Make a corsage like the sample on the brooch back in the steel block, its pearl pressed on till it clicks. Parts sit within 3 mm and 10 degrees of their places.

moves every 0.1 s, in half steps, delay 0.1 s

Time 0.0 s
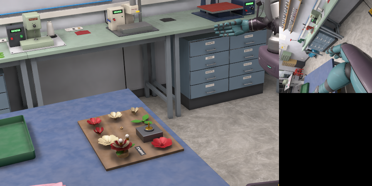C523 R589630761404498473474532591096t515488623i521606624m504606625r487607622l472604602e642539733

hold
B505500500
B517500500
B532500500
B546500500
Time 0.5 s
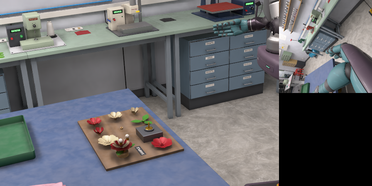C523 R586629761404497473474532591096t515488623i521606624m504606625r487607622l472604602e639539732

B555500501
B557500501
B553500500
B543500500
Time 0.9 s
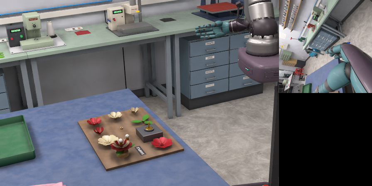C523 R562630758404498473473532591096t515488623i521606624m504606625r487607622l472604602e618539730

B529500500
B513500500
hold
hold
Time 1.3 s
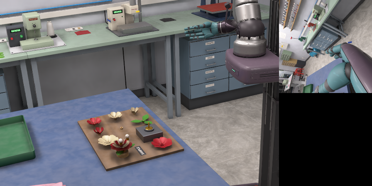C523 R551630757404498473474532591096t515488623i521606624m504606625r487607622l472604602e604539729

hold
hold
hold
hold
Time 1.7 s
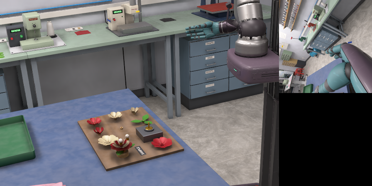C523 R553630757404498473473532591096t515488623i521606624m504606625r487607622l472604602e605539729

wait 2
Ri499500500m500495500r500499500
Ri497500500m500471496r500482501l500495503
Ri495500500m501447477r501452490l503467506
Ri495500500m502448460r502438461l507440489
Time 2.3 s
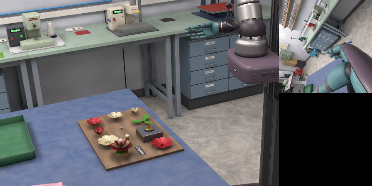C523 R552630757404498473474532591096t515488623i520606624m504596625r487602622l472603603e605539729

Rm502469456r502457449l507443460
Rm501489472r501483462l502471455
Rr501498481l500496471
Rm500500496l500501489
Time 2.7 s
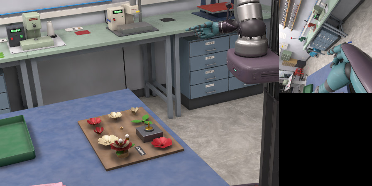C523 R552630757404498473474532591072t515488623i515605624m506544578r489541574l478537571e605539729

Rr500500495l501500496
R499500499m500500499r500500498
R497504497499498499500
R490508493496496496500
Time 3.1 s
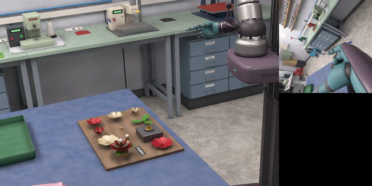C523 R552630757404498473474532591072t515488623i515605624m506544574r490540566l479539560e605539729

R484516488491494495500
R475524483488490492500
R469534477484486488500
R464542472481484482500e470504503
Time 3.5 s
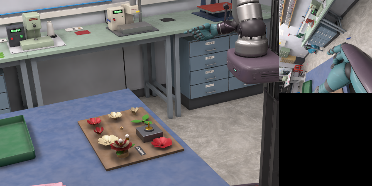C523 R550632755405499470472537589072t515488623i515605624m506544574r490540566l479539560e603539729

R458548463479480478500e462504500
R454556455476480475500e455506499
R453564448475478471500e453508497
R453572442475478466500e447508495
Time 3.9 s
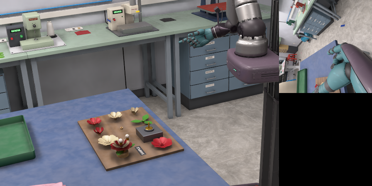C523 R542641749409506458467552579072t515488623i515605624m506543574r490540566l479539560e598540730

R454576435476476461500e443508491
R456580432477476457500e439508487
R461584428481476453500e436510481
R466586425485476448500e433510476
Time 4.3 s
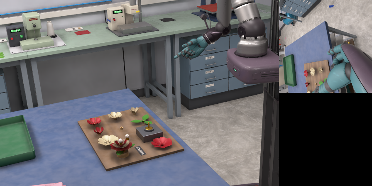C523 R535655738419517445471570565072t515488623i515605624m506543574r490540566l479539560e589542730

R472586425491476448500e429510467
R477586424495478446500e428512460
R483584427502480445500e426514453
R486580433509482446500e429512445
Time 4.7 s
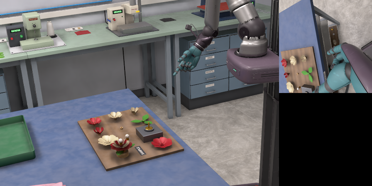C523 R530670725435536433485580558072t515488623i515605624m506543574r490540566l479539560e577544726

R489576438518482448500e430514437
R489570444525484452500e434516430
R490564449531486458500e436516425
R484556455535486465500e440516417
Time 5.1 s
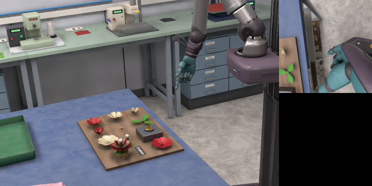C523 R529684714456559432503576564072t515488623i515605624m506543574r490540566l479539560e565547716

R480546460540488472500e446518411
R475536463544488479500e454518405
R469526463546488486500
R465518462546488494500e471518402
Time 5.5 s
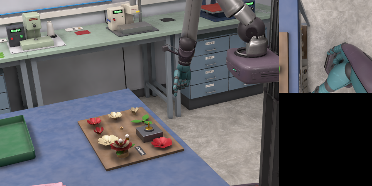C523 R526692708472579445509559580072t515488623i515605624m506543574r490540566l479539560e555550702

R458508461545488501500e479518402
R455500458544488508500e485518401
R450494454542488514500e492518405
R450488448537488518500e498516408
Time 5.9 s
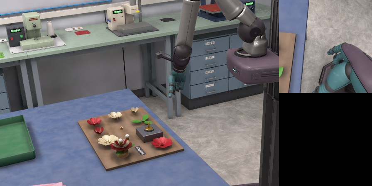C523 R519695702475591466503536593072t515488623i515605624m506543574r490540566l479539560e551552687

R451482444533488523500e504516414
R454478441529488524500e508514418
R457476441525488526500e511514426
R462476441521488525500e514514432
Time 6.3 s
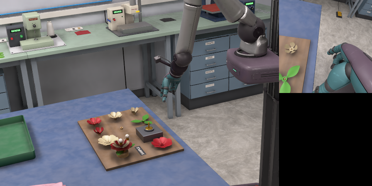C523 R510692694466592482493517598072t515488623i515605624m506543574r490540566l479539560e551555672

R467476445518488525500
R474476449515488522500
R480478454511490521500
R483482460508492518500
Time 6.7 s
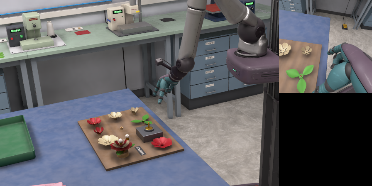C523 R504688685455588488484505599072t515488623i515605624m506543574r490540566l479539560e554557662

R488486469506494514500e512508470
R492490479503496508500e509506476
R497494489e506502484
R501496496500498503500e503500494
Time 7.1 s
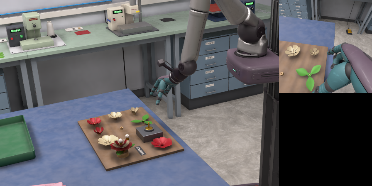C523 R501686679449585490481500598072t515488623i515605624m506543574r490540566l479539560e556558657

R501498501
hold
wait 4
R504498504
hold
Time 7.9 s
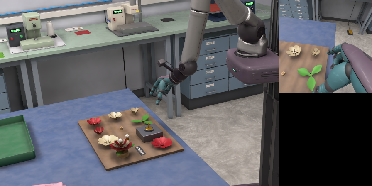C523 R501685679448585490480500598072t515488623i515605624m506543574r490540566l479539560e556558656

hold
hold
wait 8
R500500503t500501501i500498501
R497506503t500512502i500483502
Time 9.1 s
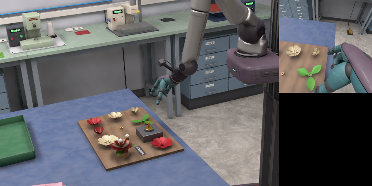C523 R502685679448585490480500598072t515488623i515605624m506543574r490540566l479539560e556558656

R493514505t500512501
R487526505t500513501i500487500
R482536505i500491499
R477546504i500489500
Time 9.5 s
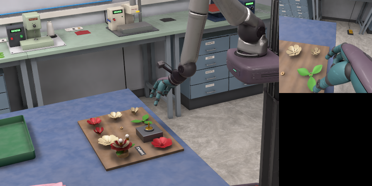C523 R500688680448585490480500598048t515502627i515587625m506543574r490540566l479539560e554560655

R473554505t500503498i500488500
R473556505t500507499i500488500
R473554505t500510500i500489500
R477544504t500511500i500495500
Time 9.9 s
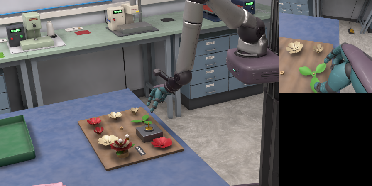C523 R495697680448585490480500598035t515508624i515573625m506543574r490540566l479539560e548568654

R483534503t500511500i500496500
R490520502t500510500
Rt500499500
Rt500506499i501491498m500500499r500500499l500500498
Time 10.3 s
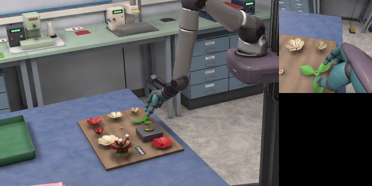C523 R492703680448585490480500598020t515521625i515568626m506543574r490540566l479539560e544574653

Rt500505500i500499500m500500501l500500499
Rt500505500m500500501
Rt500503500i499500500m500500501
R497504500i499502500r500500501
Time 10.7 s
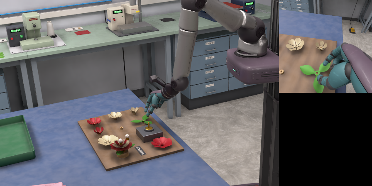C523 R492703680448585490480500598015t515525624i516566625m506543574r490540566l478539559e543575653

R487516499
R479530497
R473540497
R476542497
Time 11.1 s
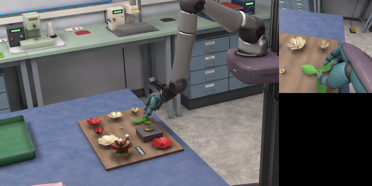C523 R490706680448585490480500598014t515526624i515567625m506543574r490540566l478539559e542577652

R481536496
R490524499
hold
hold
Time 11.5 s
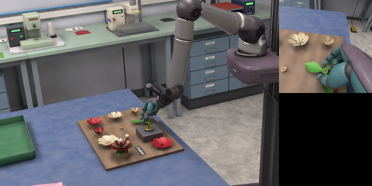C523 R486711679448585490480500598014t516526624i515567625m506543574r490540566l478539559e539584652

R501502501499500499500t498499500
Rt499504500i500496500
hold
Ri500496500
Rt499504500i500495500
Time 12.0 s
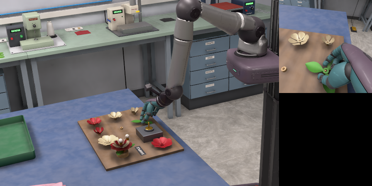C523 R486712679448585489480500598010t516529624i515565625m506543574r490540566l478539559e538584652

Ri500495500
Rt499504500i500495500
Rt500504500i501495500
Rt500504500i501495500
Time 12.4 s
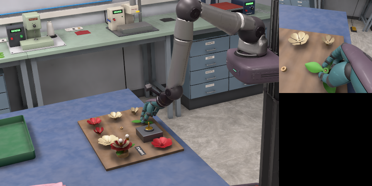C523 R486712679448585489480500598004t515532624i516560625m506543574r490540566l478539559e538584652

Rt500499500
Rt500502499i500497499m500500499r500500499
Rt500503499m500500498r500501498l500500499
Rt500506499i500497499m500500497r500500497l500501498
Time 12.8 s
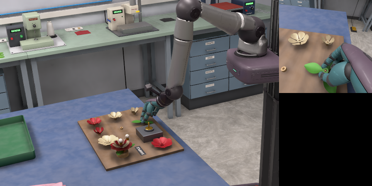C523 R486712679448585489480500598002t515533625i516556626m506543574r490540566l478539559e539584652

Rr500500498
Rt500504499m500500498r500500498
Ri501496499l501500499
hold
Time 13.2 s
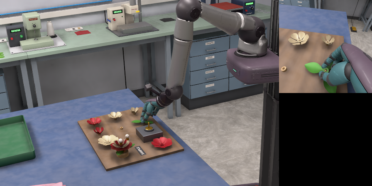C523 R486712679448585489480500598001t515535624i516557626m506543571r490540563l478540557e538584652

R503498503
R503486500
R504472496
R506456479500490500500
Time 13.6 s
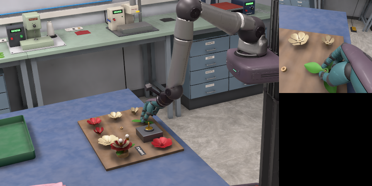C523 R486711679448585489480500598001t515534624i516557626m506543571r490540563l479540557e539584652

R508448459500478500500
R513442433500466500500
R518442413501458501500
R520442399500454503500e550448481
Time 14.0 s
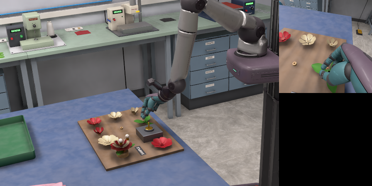C523 R488703671450585483468500595000t515537624i517553625m506543571r490540563l479540557e543576652

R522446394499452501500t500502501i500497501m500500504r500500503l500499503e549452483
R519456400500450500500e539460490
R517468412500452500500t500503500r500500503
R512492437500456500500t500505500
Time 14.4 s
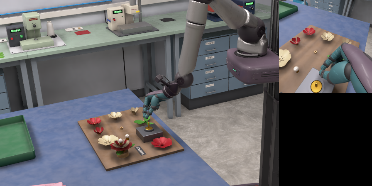C523 R491694653456585470443500582000t515538625i517552625m506543574r490540565l479539559e551568649

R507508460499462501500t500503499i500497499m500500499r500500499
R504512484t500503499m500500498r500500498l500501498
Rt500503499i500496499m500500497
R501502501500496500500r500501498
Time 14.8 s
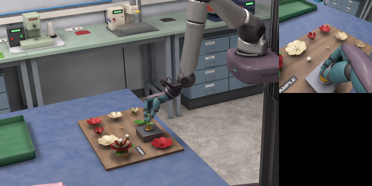C523 R492695646463585462428499570000t515540624i517552625m506543573r490540565l479539558e551567650

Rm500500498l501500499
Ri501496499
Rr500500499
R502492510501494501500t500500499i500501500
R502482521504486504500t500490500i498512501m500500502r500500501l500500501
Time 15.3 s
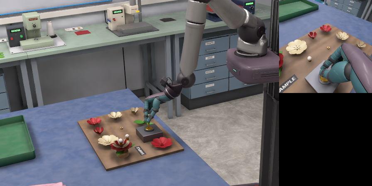C523 R492695646463585462428499569000t515539625i517551626m506543571r490541563l479540557e550567651

R503476547507478507500t500481500i498522501m500500503r500500502l500500502
R504478575510472507500t500481500i498524501m500500503
R507484602510468507500i499519499r500500502
R509490623510466507500i500507498l500499501
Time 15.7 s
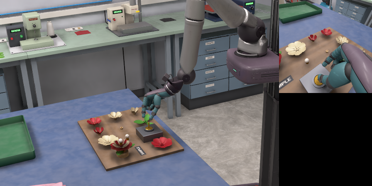C523 R492692651465585462421495561017t515523625i515568627m506543573r490541564l479540559e548565656

R509496634512464508500
R509500640512464508500i500499499
R509514631512464508500
R509530617510464507500e453546595
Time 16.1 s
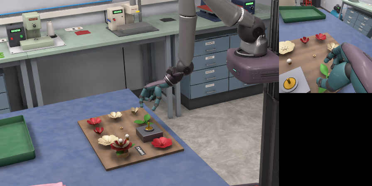C523 R493691670468587461412488546026t515518624i515575625m506543574r490541566l479539560e541565674

R505544586510466507500e453560571
R502552551509470505500
R501542523506478505500
R502524507503488503500
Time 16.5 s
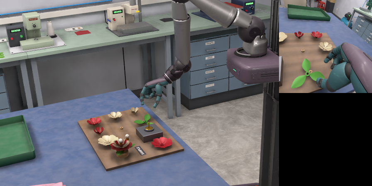C523 R494698689473588461405482524026t515518624i515575625m506543574r490541566l479539560e534573687

R501508501
hold
hold
hold
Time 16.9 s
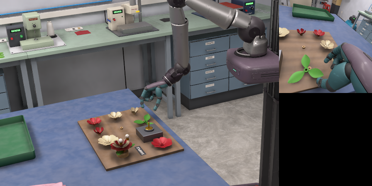C523 R494701689474588461404480519026t515518624i515575625m506543574r490541566l479539560e532577689

hold
R500500500
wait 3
R498510493
R494524486
R491540481
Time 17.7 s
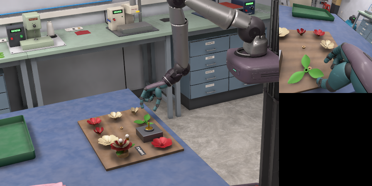C523 R494702689474588461404480519026t515518624i515575625m506543574r490541566l479539560e532577689

R489546479
R491542483
R494532489
R497518494
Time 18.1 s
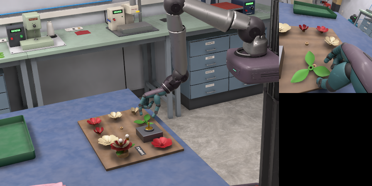C523 R492709685474588461404481519026t515518624i515575625m506543574r490541566l479539560e528584687

hold
hold
Rt501505500i500495500
hold
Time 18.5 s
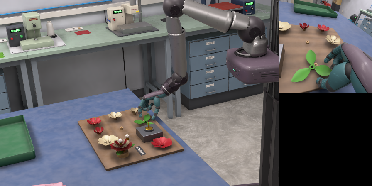C523 R491711685474588461404480519026t515518624i515575625m506543574r490541566l479539560e528586687

Rt500505500i500495500
Rt500504500i500495500
Rt500504500i500495500
Rt500504500i500495500
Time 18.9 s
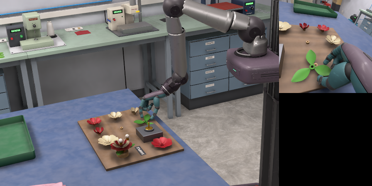C523 R491711685474588461404480519017t515524625i515569625m506543574r490541566l479539560e528586687

Rt500505500i500495500
Rt500501500i500498500
Rt500502499i500497499m500500499r500500499l500501499
Rm500500498r500500498l500501498
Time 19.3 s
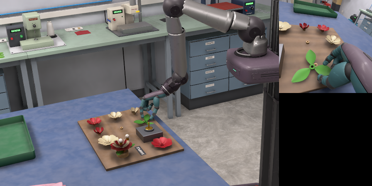C523 R491711685474588461404480519014t515526625i515567626m506543574r490541566l479539560e528586687

Rt500505499i500495499m500500497r500500497
Rl500500498
hold
hold
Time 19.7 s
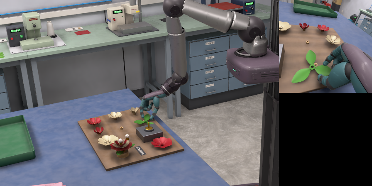C523 R491711685474588461404480519014t515526624i515566626m506543571r490541563l478540557e528586687

hold
R503486500
R501474496500498500500
R499458480500490497500
R499450460498480493500
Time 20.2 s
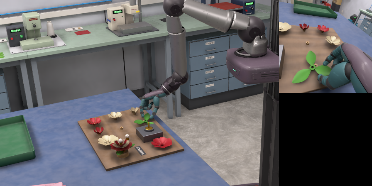C523 R491709685474588461404480519014t515526624i515566626m506543571r490541563l478540557e528585687

R495444435494468489500e534434490
R494440415494462486500
R492442403492458485500
R493446398492456485500
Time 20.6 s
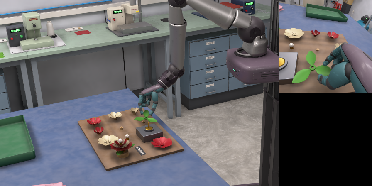C523 R491701675485588456401486505014t515526624i515566626m506543571r490541563l478540557e533575685

R491458404492456485500
R491470415492456485500
R494490439494460486500
R496508463494466486500
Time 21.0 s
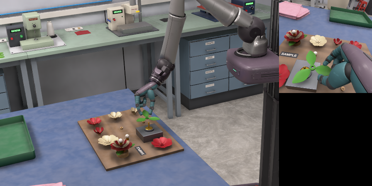C523 R490693658505587451402494480013t515526624i515566626m506543571r490541563l478540557e538568686

R498514485495478490500
R500510494497488494500
hold
hold
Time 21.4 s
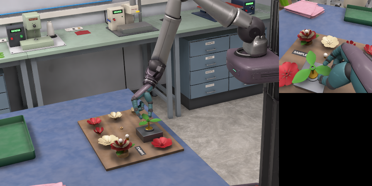C523 R489695654518585450406500466013t515526624i515566626m506543571r490541563l478540557e536571687

hold
R503502506494500497500
R505506507490500496500
R503508506490500496500
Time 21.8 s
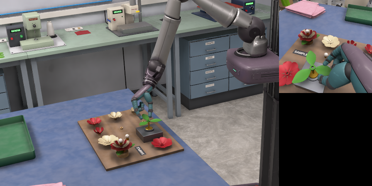C523 R490695654519584449406500465013t515526624i515566626m506543571r490541563l478540557e535571688

R503508503
R501506501497500500500
R501508501
R501512501
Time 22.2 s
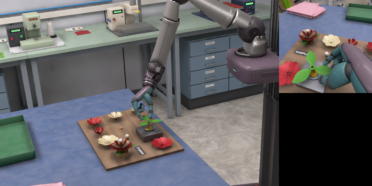C523 R490697654520582446406500465013t515526624i515566626m506543571r490541563l478540557e534573690

R501518501
R501520501
R501522501
R501520501
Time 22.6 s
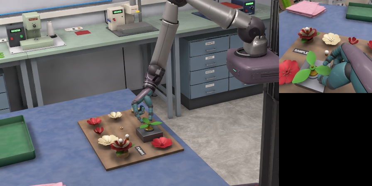C523 R490700654520582446406500465013t515526624i515566626m506543571r490541563l478540557e532576690

R501520501
R501516501
R501510501t500503499i501497499
Rt500501500i500499500
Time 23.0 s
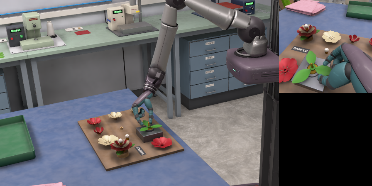C523 R490703654520582446406499465014t515526624i515566626m506543571r490541563l478540557e531579690

Rt500499500i500501500
Rt500497500i500503500
Rt500495500i500505500
Rt500493500i500509500m500500502r500500502l500500501
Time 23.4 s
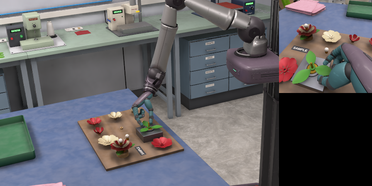C523 R490703654520582446406499465017t515524625i515568626m506543571r490541563l478540557e531579690

Rt500496500i499506500l500500502
Ri500503500m500500502
Rm500500502r500500502
Rl501500501
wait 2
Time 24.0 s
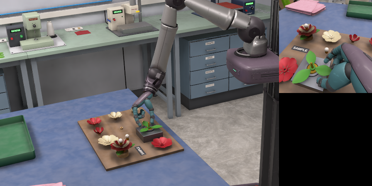C523 R490703654520582446406499465025t515519624i515575626m506543574r491540566l479539559e531579690

R501484501
R506472497501500501500t501495500i500505500
R516462477507498504500t501483500i500517500e523458469
R529462451517494508500t501475500i500525500
R545470419527492512500t500478499i500520499
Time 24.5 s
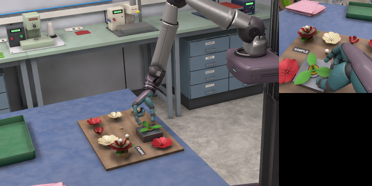C523 R490700653519583447406499465034t515513625i515581626m506543574r491540566l479539559e532576689

R559484399533490514500t499486499i500512498
R564498393535488516500
R561508401537488516500
R550516423535488516500t500499500
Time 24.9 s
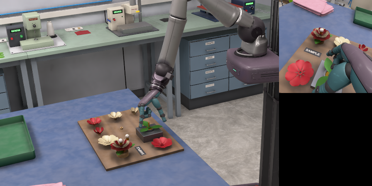C523 R497697641516590460408499461066t515491624i515601625m506543574r491540566l479539559e540567674

R535522445529490513500
R520516470519494509500
hold
R504502498
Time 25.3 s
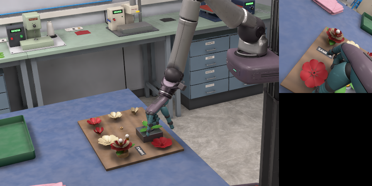C523 R504701628510597480411500454069t515489624i515603624m506543574r491540566l479539559e547567656

hold
hold
hold
R501498501
R501500501
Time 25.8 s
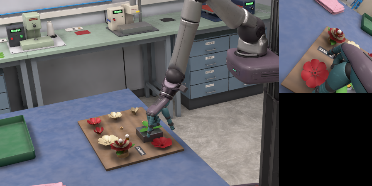C523 R505701628509598481411500454069t515490624i515603624m506543574r491540566l479539559e548567654

R503512500
R506528497e493528475
R507544495
R507550493
R507546495
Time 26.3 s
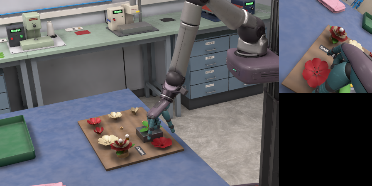C523 R505704628509598481411500454069t515490624i515603624m506543574r491540566l479539559e547571651

R506536497
R503520500
hold
hold
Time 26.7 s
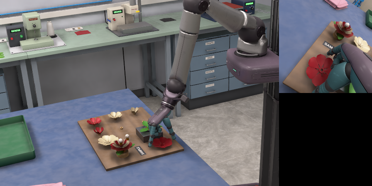C523 R506712626509598481411500454069t515490624i515603624m506543574r491540566l479539559e545577648

Rt500507501i500495501
hold
Rt500506500i500494500
Rt500504500i500495500
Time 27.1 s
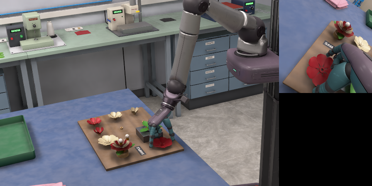C523 R506712626509598481411500454060t515496625i515598625m506543574r491540566l479539559e545577648

Rt500504500i500495500
Rt500505500i500494500
Rt500505500
Rt500503501i500497501
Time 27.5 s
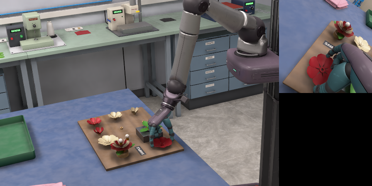C523 R506712626509598481411500454054t515499624i515593625m506543574r491540566l479539559e545577648

Rt500504501i500496501m500500497r499500497l500500498
Rt500506501i500494501
Rt500506500i500494500m500500497r500500497l500500497
Rm500500497r500500497
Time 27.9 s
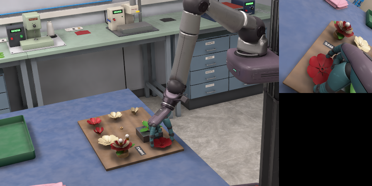C523 R506712626509598481411500454052t515501625i515592626m506543572r490540564l479540557e545577648

Rr500501498l500500498
Rr500501498
hold
hold
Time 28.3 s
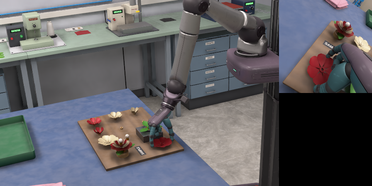C523 R506712626509598481411500454053t515500624i515593625m506543569r490541561l478540555e545577648

R501486501
R501472501
R500452503
R497436509
R487424526501506501500
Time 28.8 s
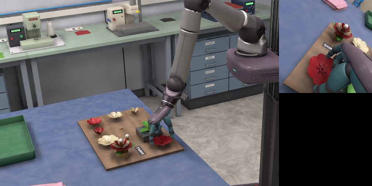C523 R506708626509598481411500454053t515500624i515593625m506543569r490541561l478540555e546574649

R475420548503514503500
R461428568503522503500
R455442581504528504500e520458535
R454460582504530504500e513476518
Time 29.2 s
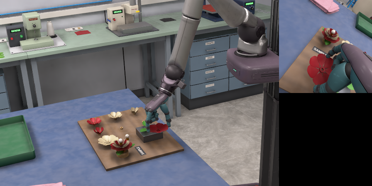C523 R502696632507598482408499460053t515500624i515593625m506543569r490541561l478540555e550563656

R459476574503530506500e510490501
R472498553503526506500
R484514532503524506500
R494516516
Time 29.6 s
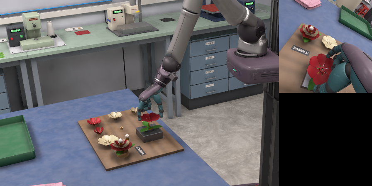C523 R495691644502598483403498474053t515500624i515593625m506543569r490541561l478540555e552560658

hold
R500502503
hold
hold
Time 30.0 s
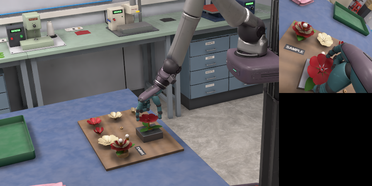C523 R493694646499599484402496482053t515500624i515593625m506543569r490541561l478540555e552563654

hold
hold
hold
R503498503
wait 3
R503500506
R502502507
R502506507
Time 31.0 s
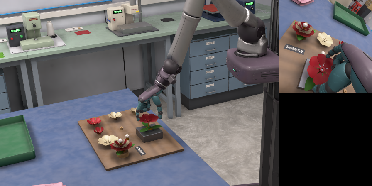C523 R494694646499599484402496482053t515500624i515593625m506543569r490541561l478540555e552563654

R502508504t499506501i501494501m500501499
R503508503
R501510501
R501514501
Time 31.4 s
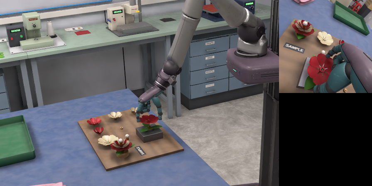C523 R494695647499599484402496482053t514500625i516593625m506544568r490541561l478540555e551564653

R501518501
R503522503
R503522503
R500518503
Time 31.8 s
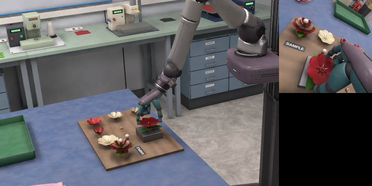C523 R494698647499599484402496482053t514500625i516593625m506544568r490541561l478540555e550566652

R500512503t501504500i500495500
Rt500501500i500498500
R501500501t500499500i500501500
Rt500497500i500504500
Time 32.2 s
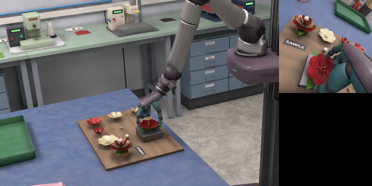C523 R494701647499599484402496482054t514499624i516593625m506544568r490541561l478540555e548569651

Rt500495500i500505500
Rt500494500i500507500m500500503r500500502l500500502
Rm500499504r500499503
Rt501498500m500499505
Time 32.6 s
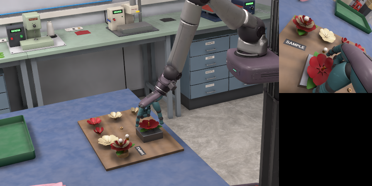C523 R494701647499599484402496482063t514494624i515600625m506544569r490541561l478540555e549569651

Rt501500500r500499503l500500502
Rr500500502
Rr500500502
Rm500500501l501500501
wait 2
R501484501
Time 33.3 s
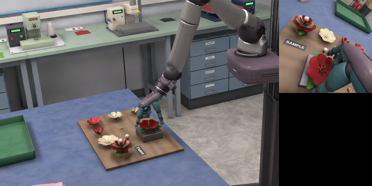C523 R494701647499599484402496482065t515492624i515602625m506543574r490540566l479539559e549569651

R502466504
R497442509
R491426519500502500500t500505500i499495500
R471430546496504499500
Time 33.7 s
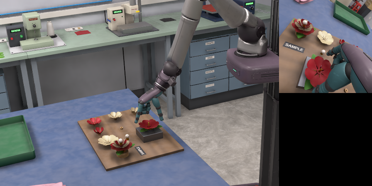C523 R493695647499599484402496482065t515493624i515602625m506543574r490540566l479539559e550565653

R448446577490508499500t500505500i500497500
R429470603483512498500t500504500i500502499e457488629
R421486615479514497500i500504498e448508638
R419494616476516497500i500504498
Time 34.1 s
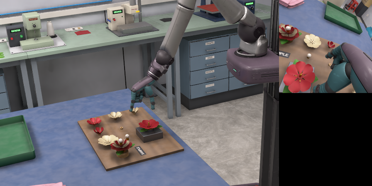C523 R485687659499598478401496487054t515499625i515593627m506543574r490540566l479539559e549558669

R421498618474516498500t500503500i500505499
R421498618476516499500t500513501i500495501m500500498r500500498l500500499
R421500618476516499500t500500499i500504498m500501500r500500501l500500501
R419506616477518498500t500497499i500503498r500500501e470552603
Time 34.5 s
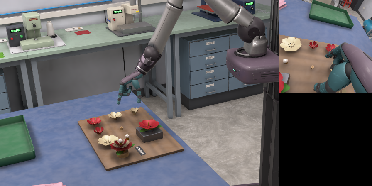C523 R471686678497594465400496497046t515507625i515592627m506543573r490540565l479539559e542562692

R422516610476518497500m500500501e468562585
R431538595476518497500t500497500
R445560571477516498500
R465568544479516499500t500501501i500506499
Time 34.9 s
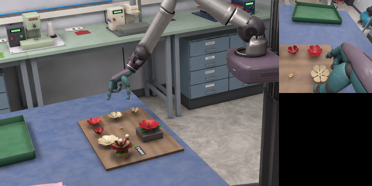C523 R458690695495588453400498507052t515501624i515593627m506544574r490540566l479539560e537571708

R481562521482514499500t500513501i500497501m500500498r500500498l500500498
R495540506t500499500i500504498m499500500r500500499l500499500
Rt500497499i500503498m500500501
Rt500493499i500506498m500500501r500500501l500500501
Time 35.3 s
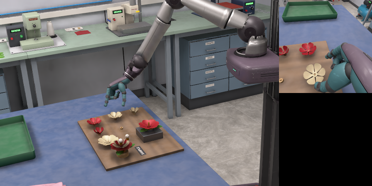C523 R454699699492583445401500514047t515505625i515592627m506543574r490540565l479539559e532583714

Ri500505498
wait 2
Rt500507501i500502500l501500499
Rt500519500i500490501m500500497r500500497l501500497
R501498499t501529498i501478501
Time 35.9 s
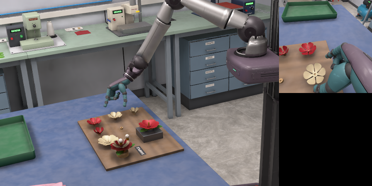C523 R454700699492583445401500515052t515501624i515593627m506543574r490540566l478539560e532584714

Rt500493500i500506498m500500501r500500501l500500501
Rt500483500i500512497
R501498499i499514497m500500502
Rt500494499i500503499
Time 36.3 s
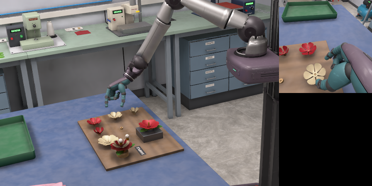C523 R454700699492583445401500515044t515508625i515591627m506543574r490540566l479539559e532584714

Rt500498500i500499500
Rt500499500
R503506494
R502516486
R501530476
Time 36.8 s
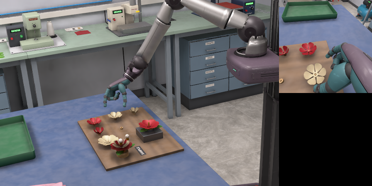C523 R454700698492583445401500515052t515501625i515593626m506543574r490540566l479539560e532584714

R500540470
R499542472
R499536477499500501500
R499522486
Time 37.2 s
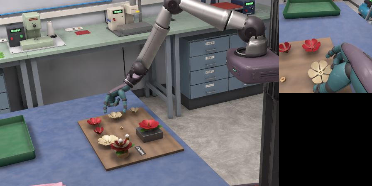C523 R454707694492583445401500514052t515501624i515593626m506543574r490540566l479539560e530588713

R503512494
hold
hold
Rt500504500i500496500
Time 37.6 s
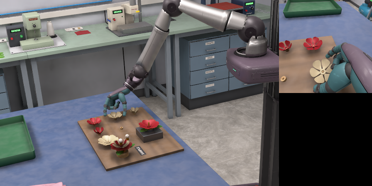C523 R454709692492583445401500514052t515501624i515593626m506543574r490540566l479539560e529591713

hold
Rt500504500i500496500
Rt500504500i500496500
Rt500504500
Rt500504500i500496500
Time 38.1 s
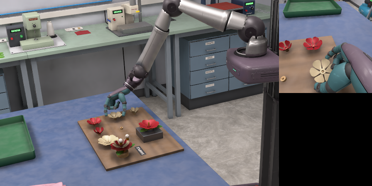C523 R454709692492583445401500515045t515506624i515588626m506543574r490540566l479539560e529591713

Rt500501500i500499500
Rt500502500i500497500m500500498r500500498l500500498
Rt500503500m500500497r500500497
Rm500500497l500500497
Rt500504500i500497500m500500497r500500498l500501498
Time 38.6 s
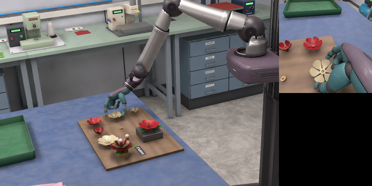C523 R454709692492583445401500514043t515507624i515587626m506543572r490540564l479539558e529591713

Rr500501498
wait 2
R501486499
R504474496500502500500
R516462482500510500500
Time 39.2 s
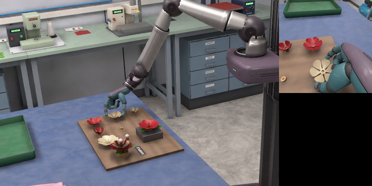C523 R454708692492583445401500515043t515507624i515587625m506543570r490541562l478540556e529591713

R533458465500522500500
R550460446500532500500
R564462431500540500500e515432381
R575466422500546500500
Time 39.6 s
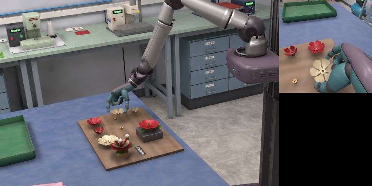C523 R457702688486583445403500524043t515507624i515587625m506543570r490541562l478540556e531582708

R580468416503548500500
R582468415503550500500
R583468413501548501500
R583468413501550501500
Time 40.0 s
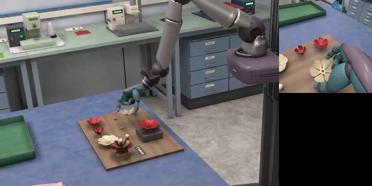C523 R471696672471583452414500552043t515507624i515587625m506543570r490541562l478540556e535572681

R583470413501548501500
R582472412501548501500
R577474414501548501500
R571482421501548501500
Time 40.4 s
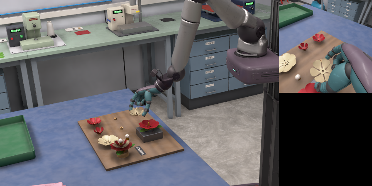C523 R483691658458583463432499573043t515507624i515587625m506543570r490541562l478540556e548567654

R563490430499546501500
R548504446499544501500e572518422
R531518463499540501500e532526454
R518522481500530500500e503522479
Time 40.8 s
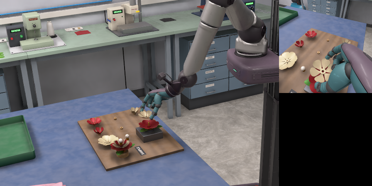C523 R493690648449583475453498588043t515507624i515587625m506543570r490541562l478540556e566568633

Re498514490
hold
hold
hold
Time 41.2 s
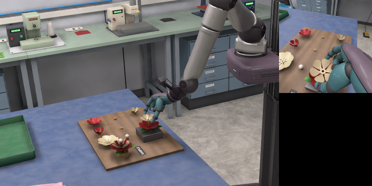C523 R494693646447583480462498593043t515507624i515587625m506543570r490541562l478540556e567571630

hold
hold
hold
R502498504
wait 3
R502500504
R503502506
R503506506
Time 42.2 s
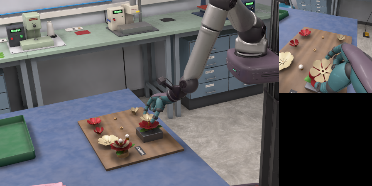C523 R494693646447583480462498593043t515507624i515587625m506543570r490541562l478540556e567571630

R503508503
R503510503
R501510501
R503512503
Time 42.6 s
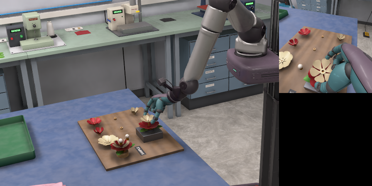C523 R494694647447583480462498593043t515507624i515587625m506543570r490541562l478540556e566572630

R501514501
R501514501
R501514501
R502512504
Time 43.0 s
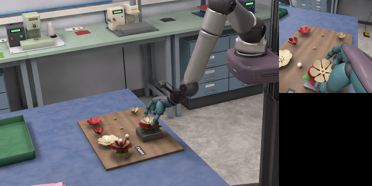C523 R494697647447583480462498593043t515507624i515587625m506543570r490541562l478540556e566574629

R502508504t499502500
Rt500501500i500499500
R501500501t500499500i500501500
Rt500497500i500503500
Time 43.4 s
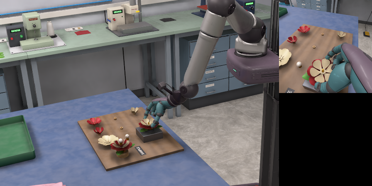C523 R494698647447583480462498593043t515507624i515587625m506543570r490541562l478540556e565576628

Rt500495500i500505500
hold
Rm500500502r500500502l500500501
Rm500500503l500500502
Rt500499500m500500504
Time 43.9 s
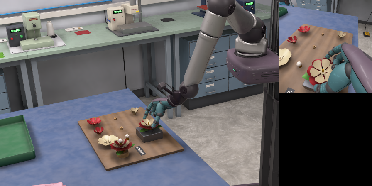C523 R494698647447583480462498593051t515502624i515592625m506543570r490541562l478540556e565576628

Rr500500502
Rl500500501
hold
Rr500499501
Rl501499501
hold
R503492503
R503478503
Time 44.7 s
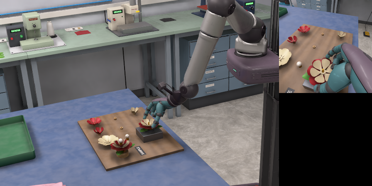C523 R494698647447583480462498593051t515501624i515592625m506543574r491540566l479539560e565576628

R489466506500498500500t500511500i500489500
R465462514500494500500t500507501i500493501
R433470525499488499500t500503500i500497500e480490522
R406484533497484500500t500503500i500497500
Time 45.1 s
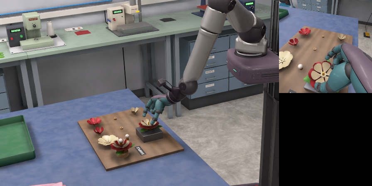C523 R492694647448583480461498592041t515508625i515585626m506543574r491540566l479539560e565572630

R388498541497482500500t500501499i500499499
R378506543499482501500t500503500i500497500
R374510544499480501500t500501500i500498500
R374512544499480501500t501512499i501487499m500500499r500501498l500500499
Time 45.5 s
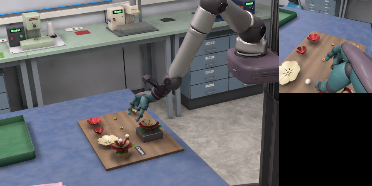C523 R475693653450583474453499588038t515510624i515583625m506543574r491540566l479539560e558575635

R380514541497480500500t500502500i500499500m500500501r499500500l500499500
R388518535497482500500t501510499i501491499m500500499r500500499l500500499
R406520528497482500500t500496500i500506500m500500501r500500501l500500501
R427522517499484501500t500496500
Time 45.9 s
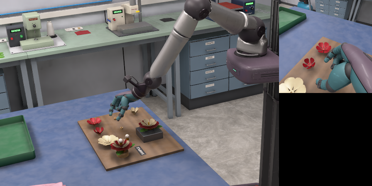C523 R455696659453582468443500582029t515516624i515577625m506543574r490540565l479539559e544581645

R452520507499486501500
hold
hold
hold
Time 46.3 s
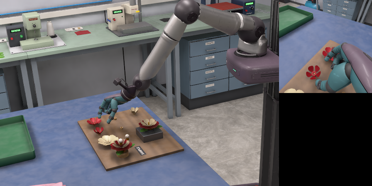C523 R445699661456582464437500577034t515513624i515581625m506543574r490540566l479539560e537586653

hold
hold
R494510495
R485522489
R481536482
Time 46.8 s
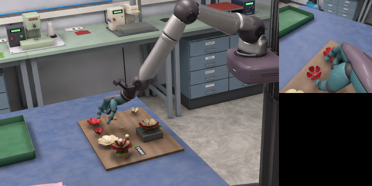C523 R444699661456582464436500577035t515513624i515581625m506543574r490540566l479539560e536586654

R479542481
R484540485
R488530492
R494516497
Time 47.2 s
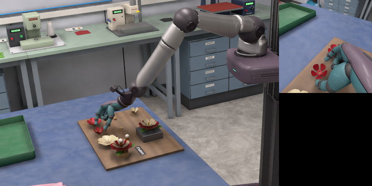C523 R441706658456582464436500577035t515513624i515581625m506543574r490540566l479539560e535595650

R499506501
hold
Rt500506500i500495500
hold
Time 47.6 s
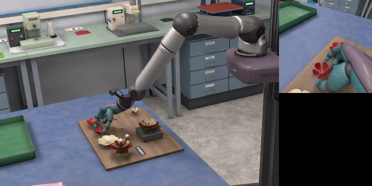C523 R440708657456582464436500577035t515513624i515581625m506543574r490540566l479539560e535597649

Ri500495500
Rt500504500i500496500
Ri500496500
Rt500502500i500498500m500500499r500500499l500500499
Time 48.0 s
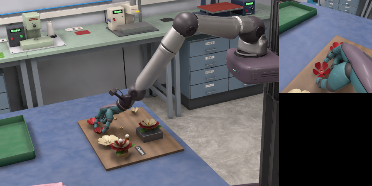C523 R440708657456582464436500577027t515518624i515576625m506543574r490540566l479539560e535597649

Rm500500498r500500498l500500498
Rt500503500i500497500m500500497r500500497
Rl500501498
Rm500500498
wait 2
R504486501
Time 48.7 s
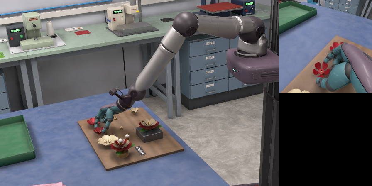C523 R440708657456582464436500577026t515518625i515575626m506543571r490540563l478540557e535597649

R507474501
R527460498
R549454494500498503500
R580454490
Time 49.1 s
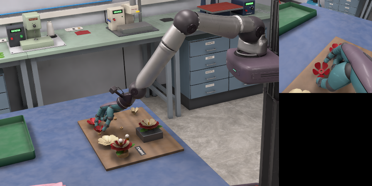C523 R440706657456582464436500577026t515518625i515575626m506543571r490540563l478540557e536594649

R600456486500496503500
R614460483
R620462480501494501500
R622464480501494501500
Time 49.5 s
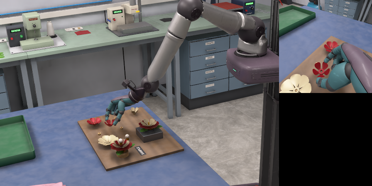C523 R455698654455581463435499576026t515518625i515575626m506543571r490540563l478540557e541581651

R622464483501494501500
R622466483e550444487
R620468483499496501500e550452484
R611478483500494503500
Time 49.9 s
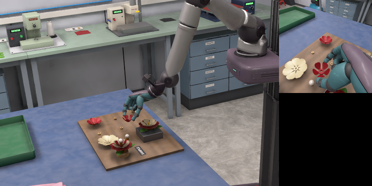C523 R476692651456581463433497574026t515518625i515575626m506543571r490540563l478540557e548570650

R596488488
R569504493501496501500
R542516496500496500500
R521518498
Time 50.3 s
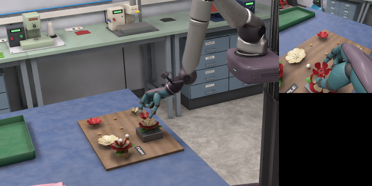C523 R491689648455581462431496573026t515518625i515575626m506543571r490540563l478540557e555565647

hold
hold
hold
hold
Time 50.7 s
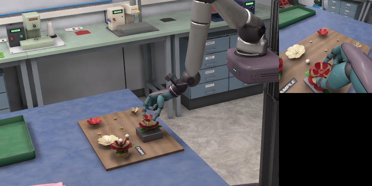C523 R495692647456581461430496572026t515518625i515575626m506543571r490540563l478540557e554567646

R503502506
R503504506
R503506506
R502508504
R502508504
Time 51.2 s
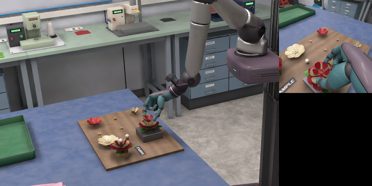C523 R495693648456581461430497572026t515518625i515575626m506543571r490540563l478540557e553567646

R502510504
R501510501
R501512501
R501510501
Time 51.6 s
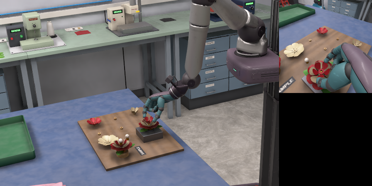C523 R495695648456581461430496572026t515518625i515575626m506543571r490540563l478540557e552569646

R503508503t499503500i500498500
R501504501t500501500i500499500
Rt500499500i500501500
Rt500496500i500503500
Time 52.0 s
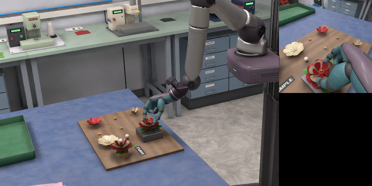C523 R495696648456581461430496572027t515518625i515576626m506543571r490540563l478540557e551571645

Rt500495500i500505500
hold
Ri500502500m500500502r500500502l500500501
Rm500500503
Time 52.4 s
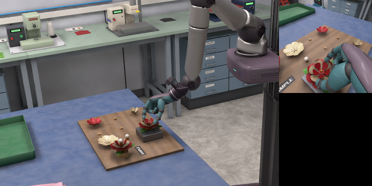C523 R495696648456581461430496572034t515513625i515580626m506543571r490540563l478540557e551571645

Rr500500502l500500501
Rl500500501
Rt500501500m500500501r500500501
hold
Rl501499501
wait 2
R503486503
R499474501t500505500i500494500
R482464502501494499500t500511500i500488500
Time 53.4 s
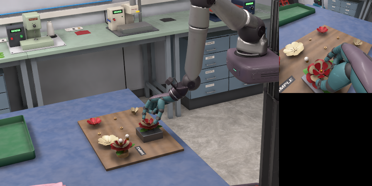C523 R495696648456581461430496572033t515513625i515580626m506543574r490540566l479539560e551570645

R458464504503488497500t500501500i500498500
R425478504505480494500t501510498i501491498m500500499r500500499l500500499
R404498504505476491500t500505499i500496499m500500501r499500500l500501500
R402520499507472490500t501510498i501489498m500500499r500500499l500500499
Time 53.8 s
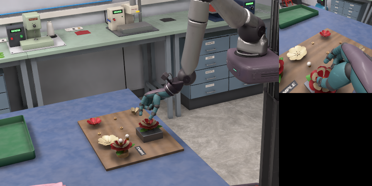C523 R489691648460582460426497568023t515520625i515573625m506543574r490540566l479539559e552566650

R415536497507472490500t501516496i502483496m500500497r500500497l500500498
R442544495505474491500t499499501i499501501m500501500r500500501l500499500
R464542494505478494500t500504500i500498500m500501500r500500501l501500500
R483528498t499491502i498510502m500500502r500500502l500500502
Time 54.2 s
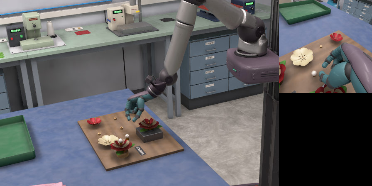C523 R475695647470586458418499557002t516534622i517558623m506543572r490540564l479539558e544571656

R496514499
hold
hold
hold
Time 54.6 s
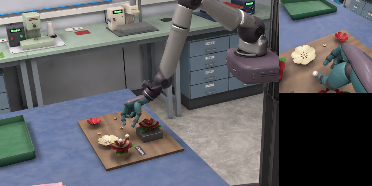C523 R472700647475587458413499550015t515526624i515568625m506544574r490540566l478539560e541574658

hold
R497512494
R492524488
R489540482
R489546479
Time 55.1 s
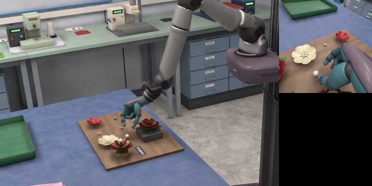C523 R472701646475587457413499550016t515525624i515568625m506544574r490540566l478539560e540576657

R491542483
R494532489
hold
R501506499
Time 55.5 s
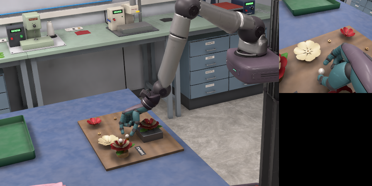C523 R470709643475587457413500550016t515525624i515568625m506544574r490540566l478539560e538583655

hold
Rt500505500i500497500
hold
Ri500497500
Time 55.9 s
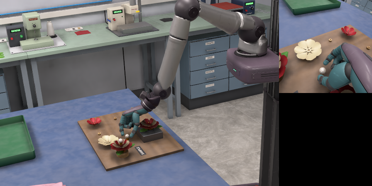C523 R470710642475587457413499550015t515526624i515568625m506544574r490540566l478539560e537583654

Rt500504500i500497500
Ri500497500
Rt500503500i500496500
Rt500503500i500496500
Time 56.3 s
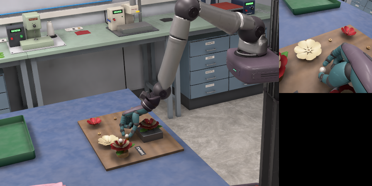C523 R470710642475587457413499550007t515531624i515564625m506543574r490540566l478539560e537584654

Rt500503500i500496500
Rt500498500i500498500
Rt500504499i500496499l501500499
Rt501510497i502491497m500500497r500500497l501500497
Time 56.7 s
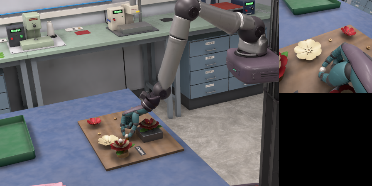C523 R470710642475587457413499550005t515532624i515561626m506543574r490540566l478539560e537583654

Rt501515495i502488495
Rm500500497r500500497l501500497
Rt501514496i501488496m500500497r500500497l501500497
Ri502488496m500500497r500500497
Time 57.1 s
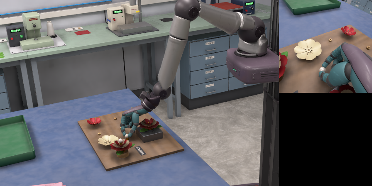C523 R470710642475587457413499550002t515534624i516560625m506544571r490540563l479539557e537583654

Rm500500497r500500497l500500498
Rm500500497r500500497l500500498
R500500503
Rt502513496m500500497r500501498l500501498
R500492503
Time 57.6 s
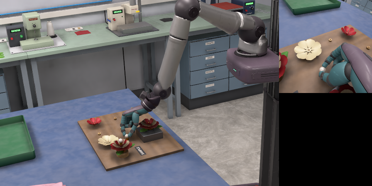C523 R470710642475587457413499550002t515534624i516560625m507544567r491540559l479539553e537583654

R500480503m500500497r499501499
R501460501
R503438503m500501498r499501499l500501499e527450503
R516420504e540434501
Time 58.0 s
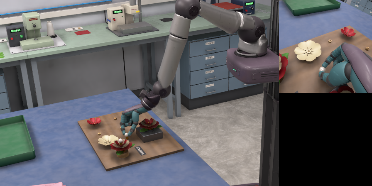C523 R470707642475587457414499550002t515534624i516560625m507544563r490541557l479540552e538581655

R536410509500502500500
R563414515500504500500r500502499l500501499
R590432521499506501500
R601456523500506503500
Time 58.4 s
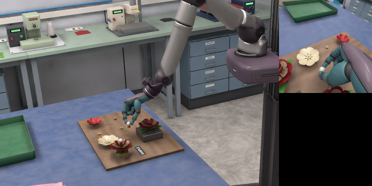C523 R474694643474587458414499551003t515534624i516560625m507545562r490542556l478541551e546569655

R600478522500506503500
R580498517500506503500
R554514512
R529520507500504500500
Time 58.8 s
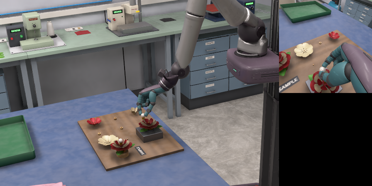C523 R490688646471586459416498554003t515534624i516560625m507545562r490543556l478542550e553561654

R513516504
R506506503500502500500
hold
hold
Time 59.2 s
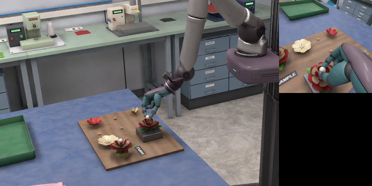C523 R493691647471586459417498556003t515534624i516560625m507545562r490543556l478542550e553563653

hold
R502502504
R503504506
R503506506
R504508504
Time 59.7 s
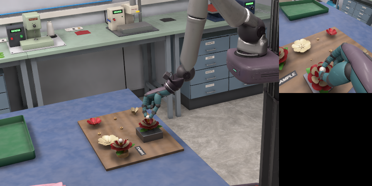C523 R494691647470586459417498556003t515534624i516560625m507545562r490543556l478542550e552563653

R503510503
R501510501
hold
hold
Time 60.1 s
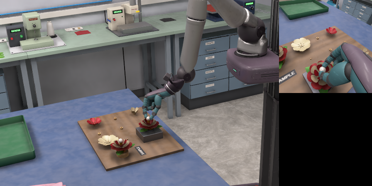C523 R494693647470586459417498556003t515534624i516560625m507545562r490543556l478542550e551565652

R503502503
R503502503
hold
hold
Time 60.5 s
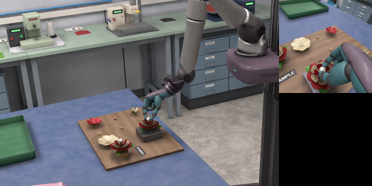C523 R494694647470586459417498556003t515534624i516560625m507545562r490543556l478542550e551565652

R500500503
hold
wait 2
R501502501t502517493i503484494
R501508501t502518493i503483494
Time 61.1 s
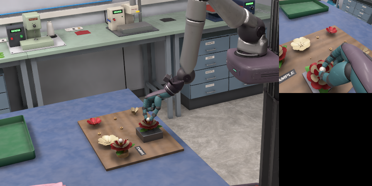C523 R494694647470586459417498556003t515534624i516560625m507545562r490543556l478542550e550566652

R501510501t502519493
R503512503
R503514503
R501514501
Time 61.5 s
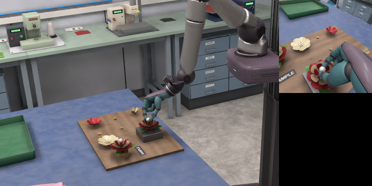C523 R494695647470586459417497556002t516535624i516560625m507545562r490543556l478542550e550567652

hold
hold
R501508501
R503502500
R504496501
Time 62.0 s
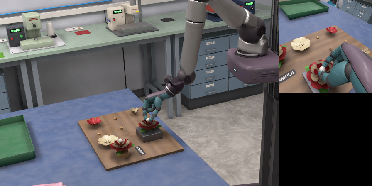C523 R494695647470586459417497556002t517535624i516560625m507545562r490543556l478542550e549567652

R501492501
hold
R501494501
R503496503t501517494i503481493
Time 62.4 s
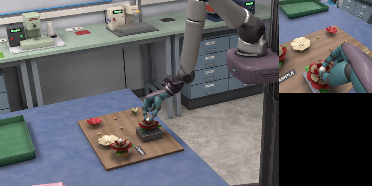C523 R494694647470586459417498556002t516535624i516560625m507545562r490543556l478542550e550566652

hold
hold
hold
hold
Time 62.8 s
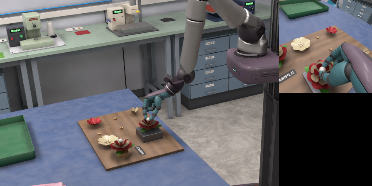C523 R494694647470586459417498556002t515535624i516560625m507545562r490543556l478542550e550566652

R501500501
R501502501t502514495i502486495
Rt501505499i501495499
Rt500499500i500501500
Rt500497500i500503500
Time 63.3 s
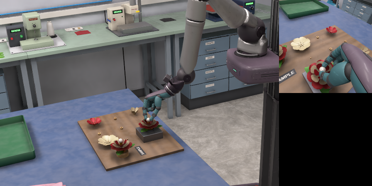C523 R494694647470586459417498556003t515535624i516560625m507545562r490543556l478542550e550566652

Rt500496500i500504500
hold
Rt500497500m500500501
Rt500498500i499501500m500499505r500499502l500499501
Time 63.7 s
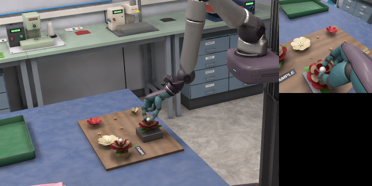C523 R494694647470586459417498556008t515531624i516564626m507545562r490543556l478542550e550566652

Rt500498500i499501500m500498507r500498506l501498505
Rm500498508r500499504l501497505
R503496503m500500506r500497504l501499506
R503484503r500498504l500499504
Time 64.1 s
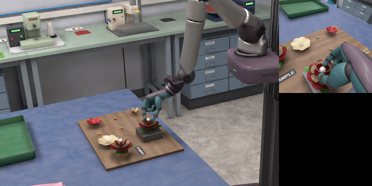C523 R494694647470586459417498556010t515529624i516566626m507543569r490541560l479540555e550566652

R503470503l500500503
R510448507m499500502l500500502e537456507
R523432510t500494501i499506500r500501501
R547418519t500482501i499518500r500501501
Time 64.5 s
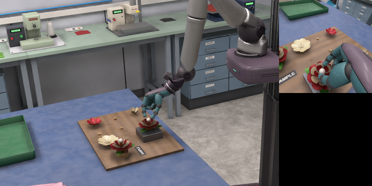C523 R494690648470586459417498556011t515528624i516566626m507543573r490539564l478539559e553562653

R570416527t500476500i499523500r500501501
R585424535r500500501
R585434535i500508499r500500501
R575448531
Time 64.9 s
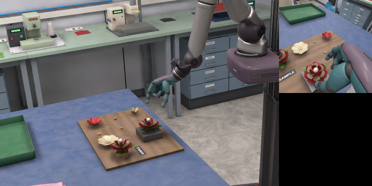C523 R504677651470586459417498556044t515507625i514588626m506543574r490540565l478539559e565550658

R559462525
R537476516
R519488509
hold
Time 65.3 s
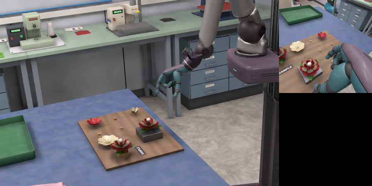C523 R514670655470586459417498556048t515503624i515590625m506543574r490540566l478539559e574542663

hold
hold
hold
hold
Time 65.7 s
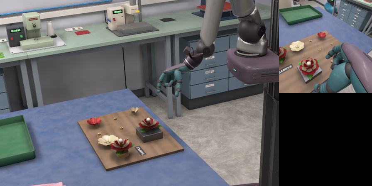C523 R515669655470586459417498556048t515503624i515590625m506543574r490540566l478539559e575542664

hold
hold
hold
hold
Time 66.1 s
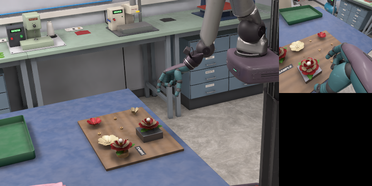C523 R515669655470586459417498556048t515503624i515590625m506543574r490540566l478539559e575542664

done
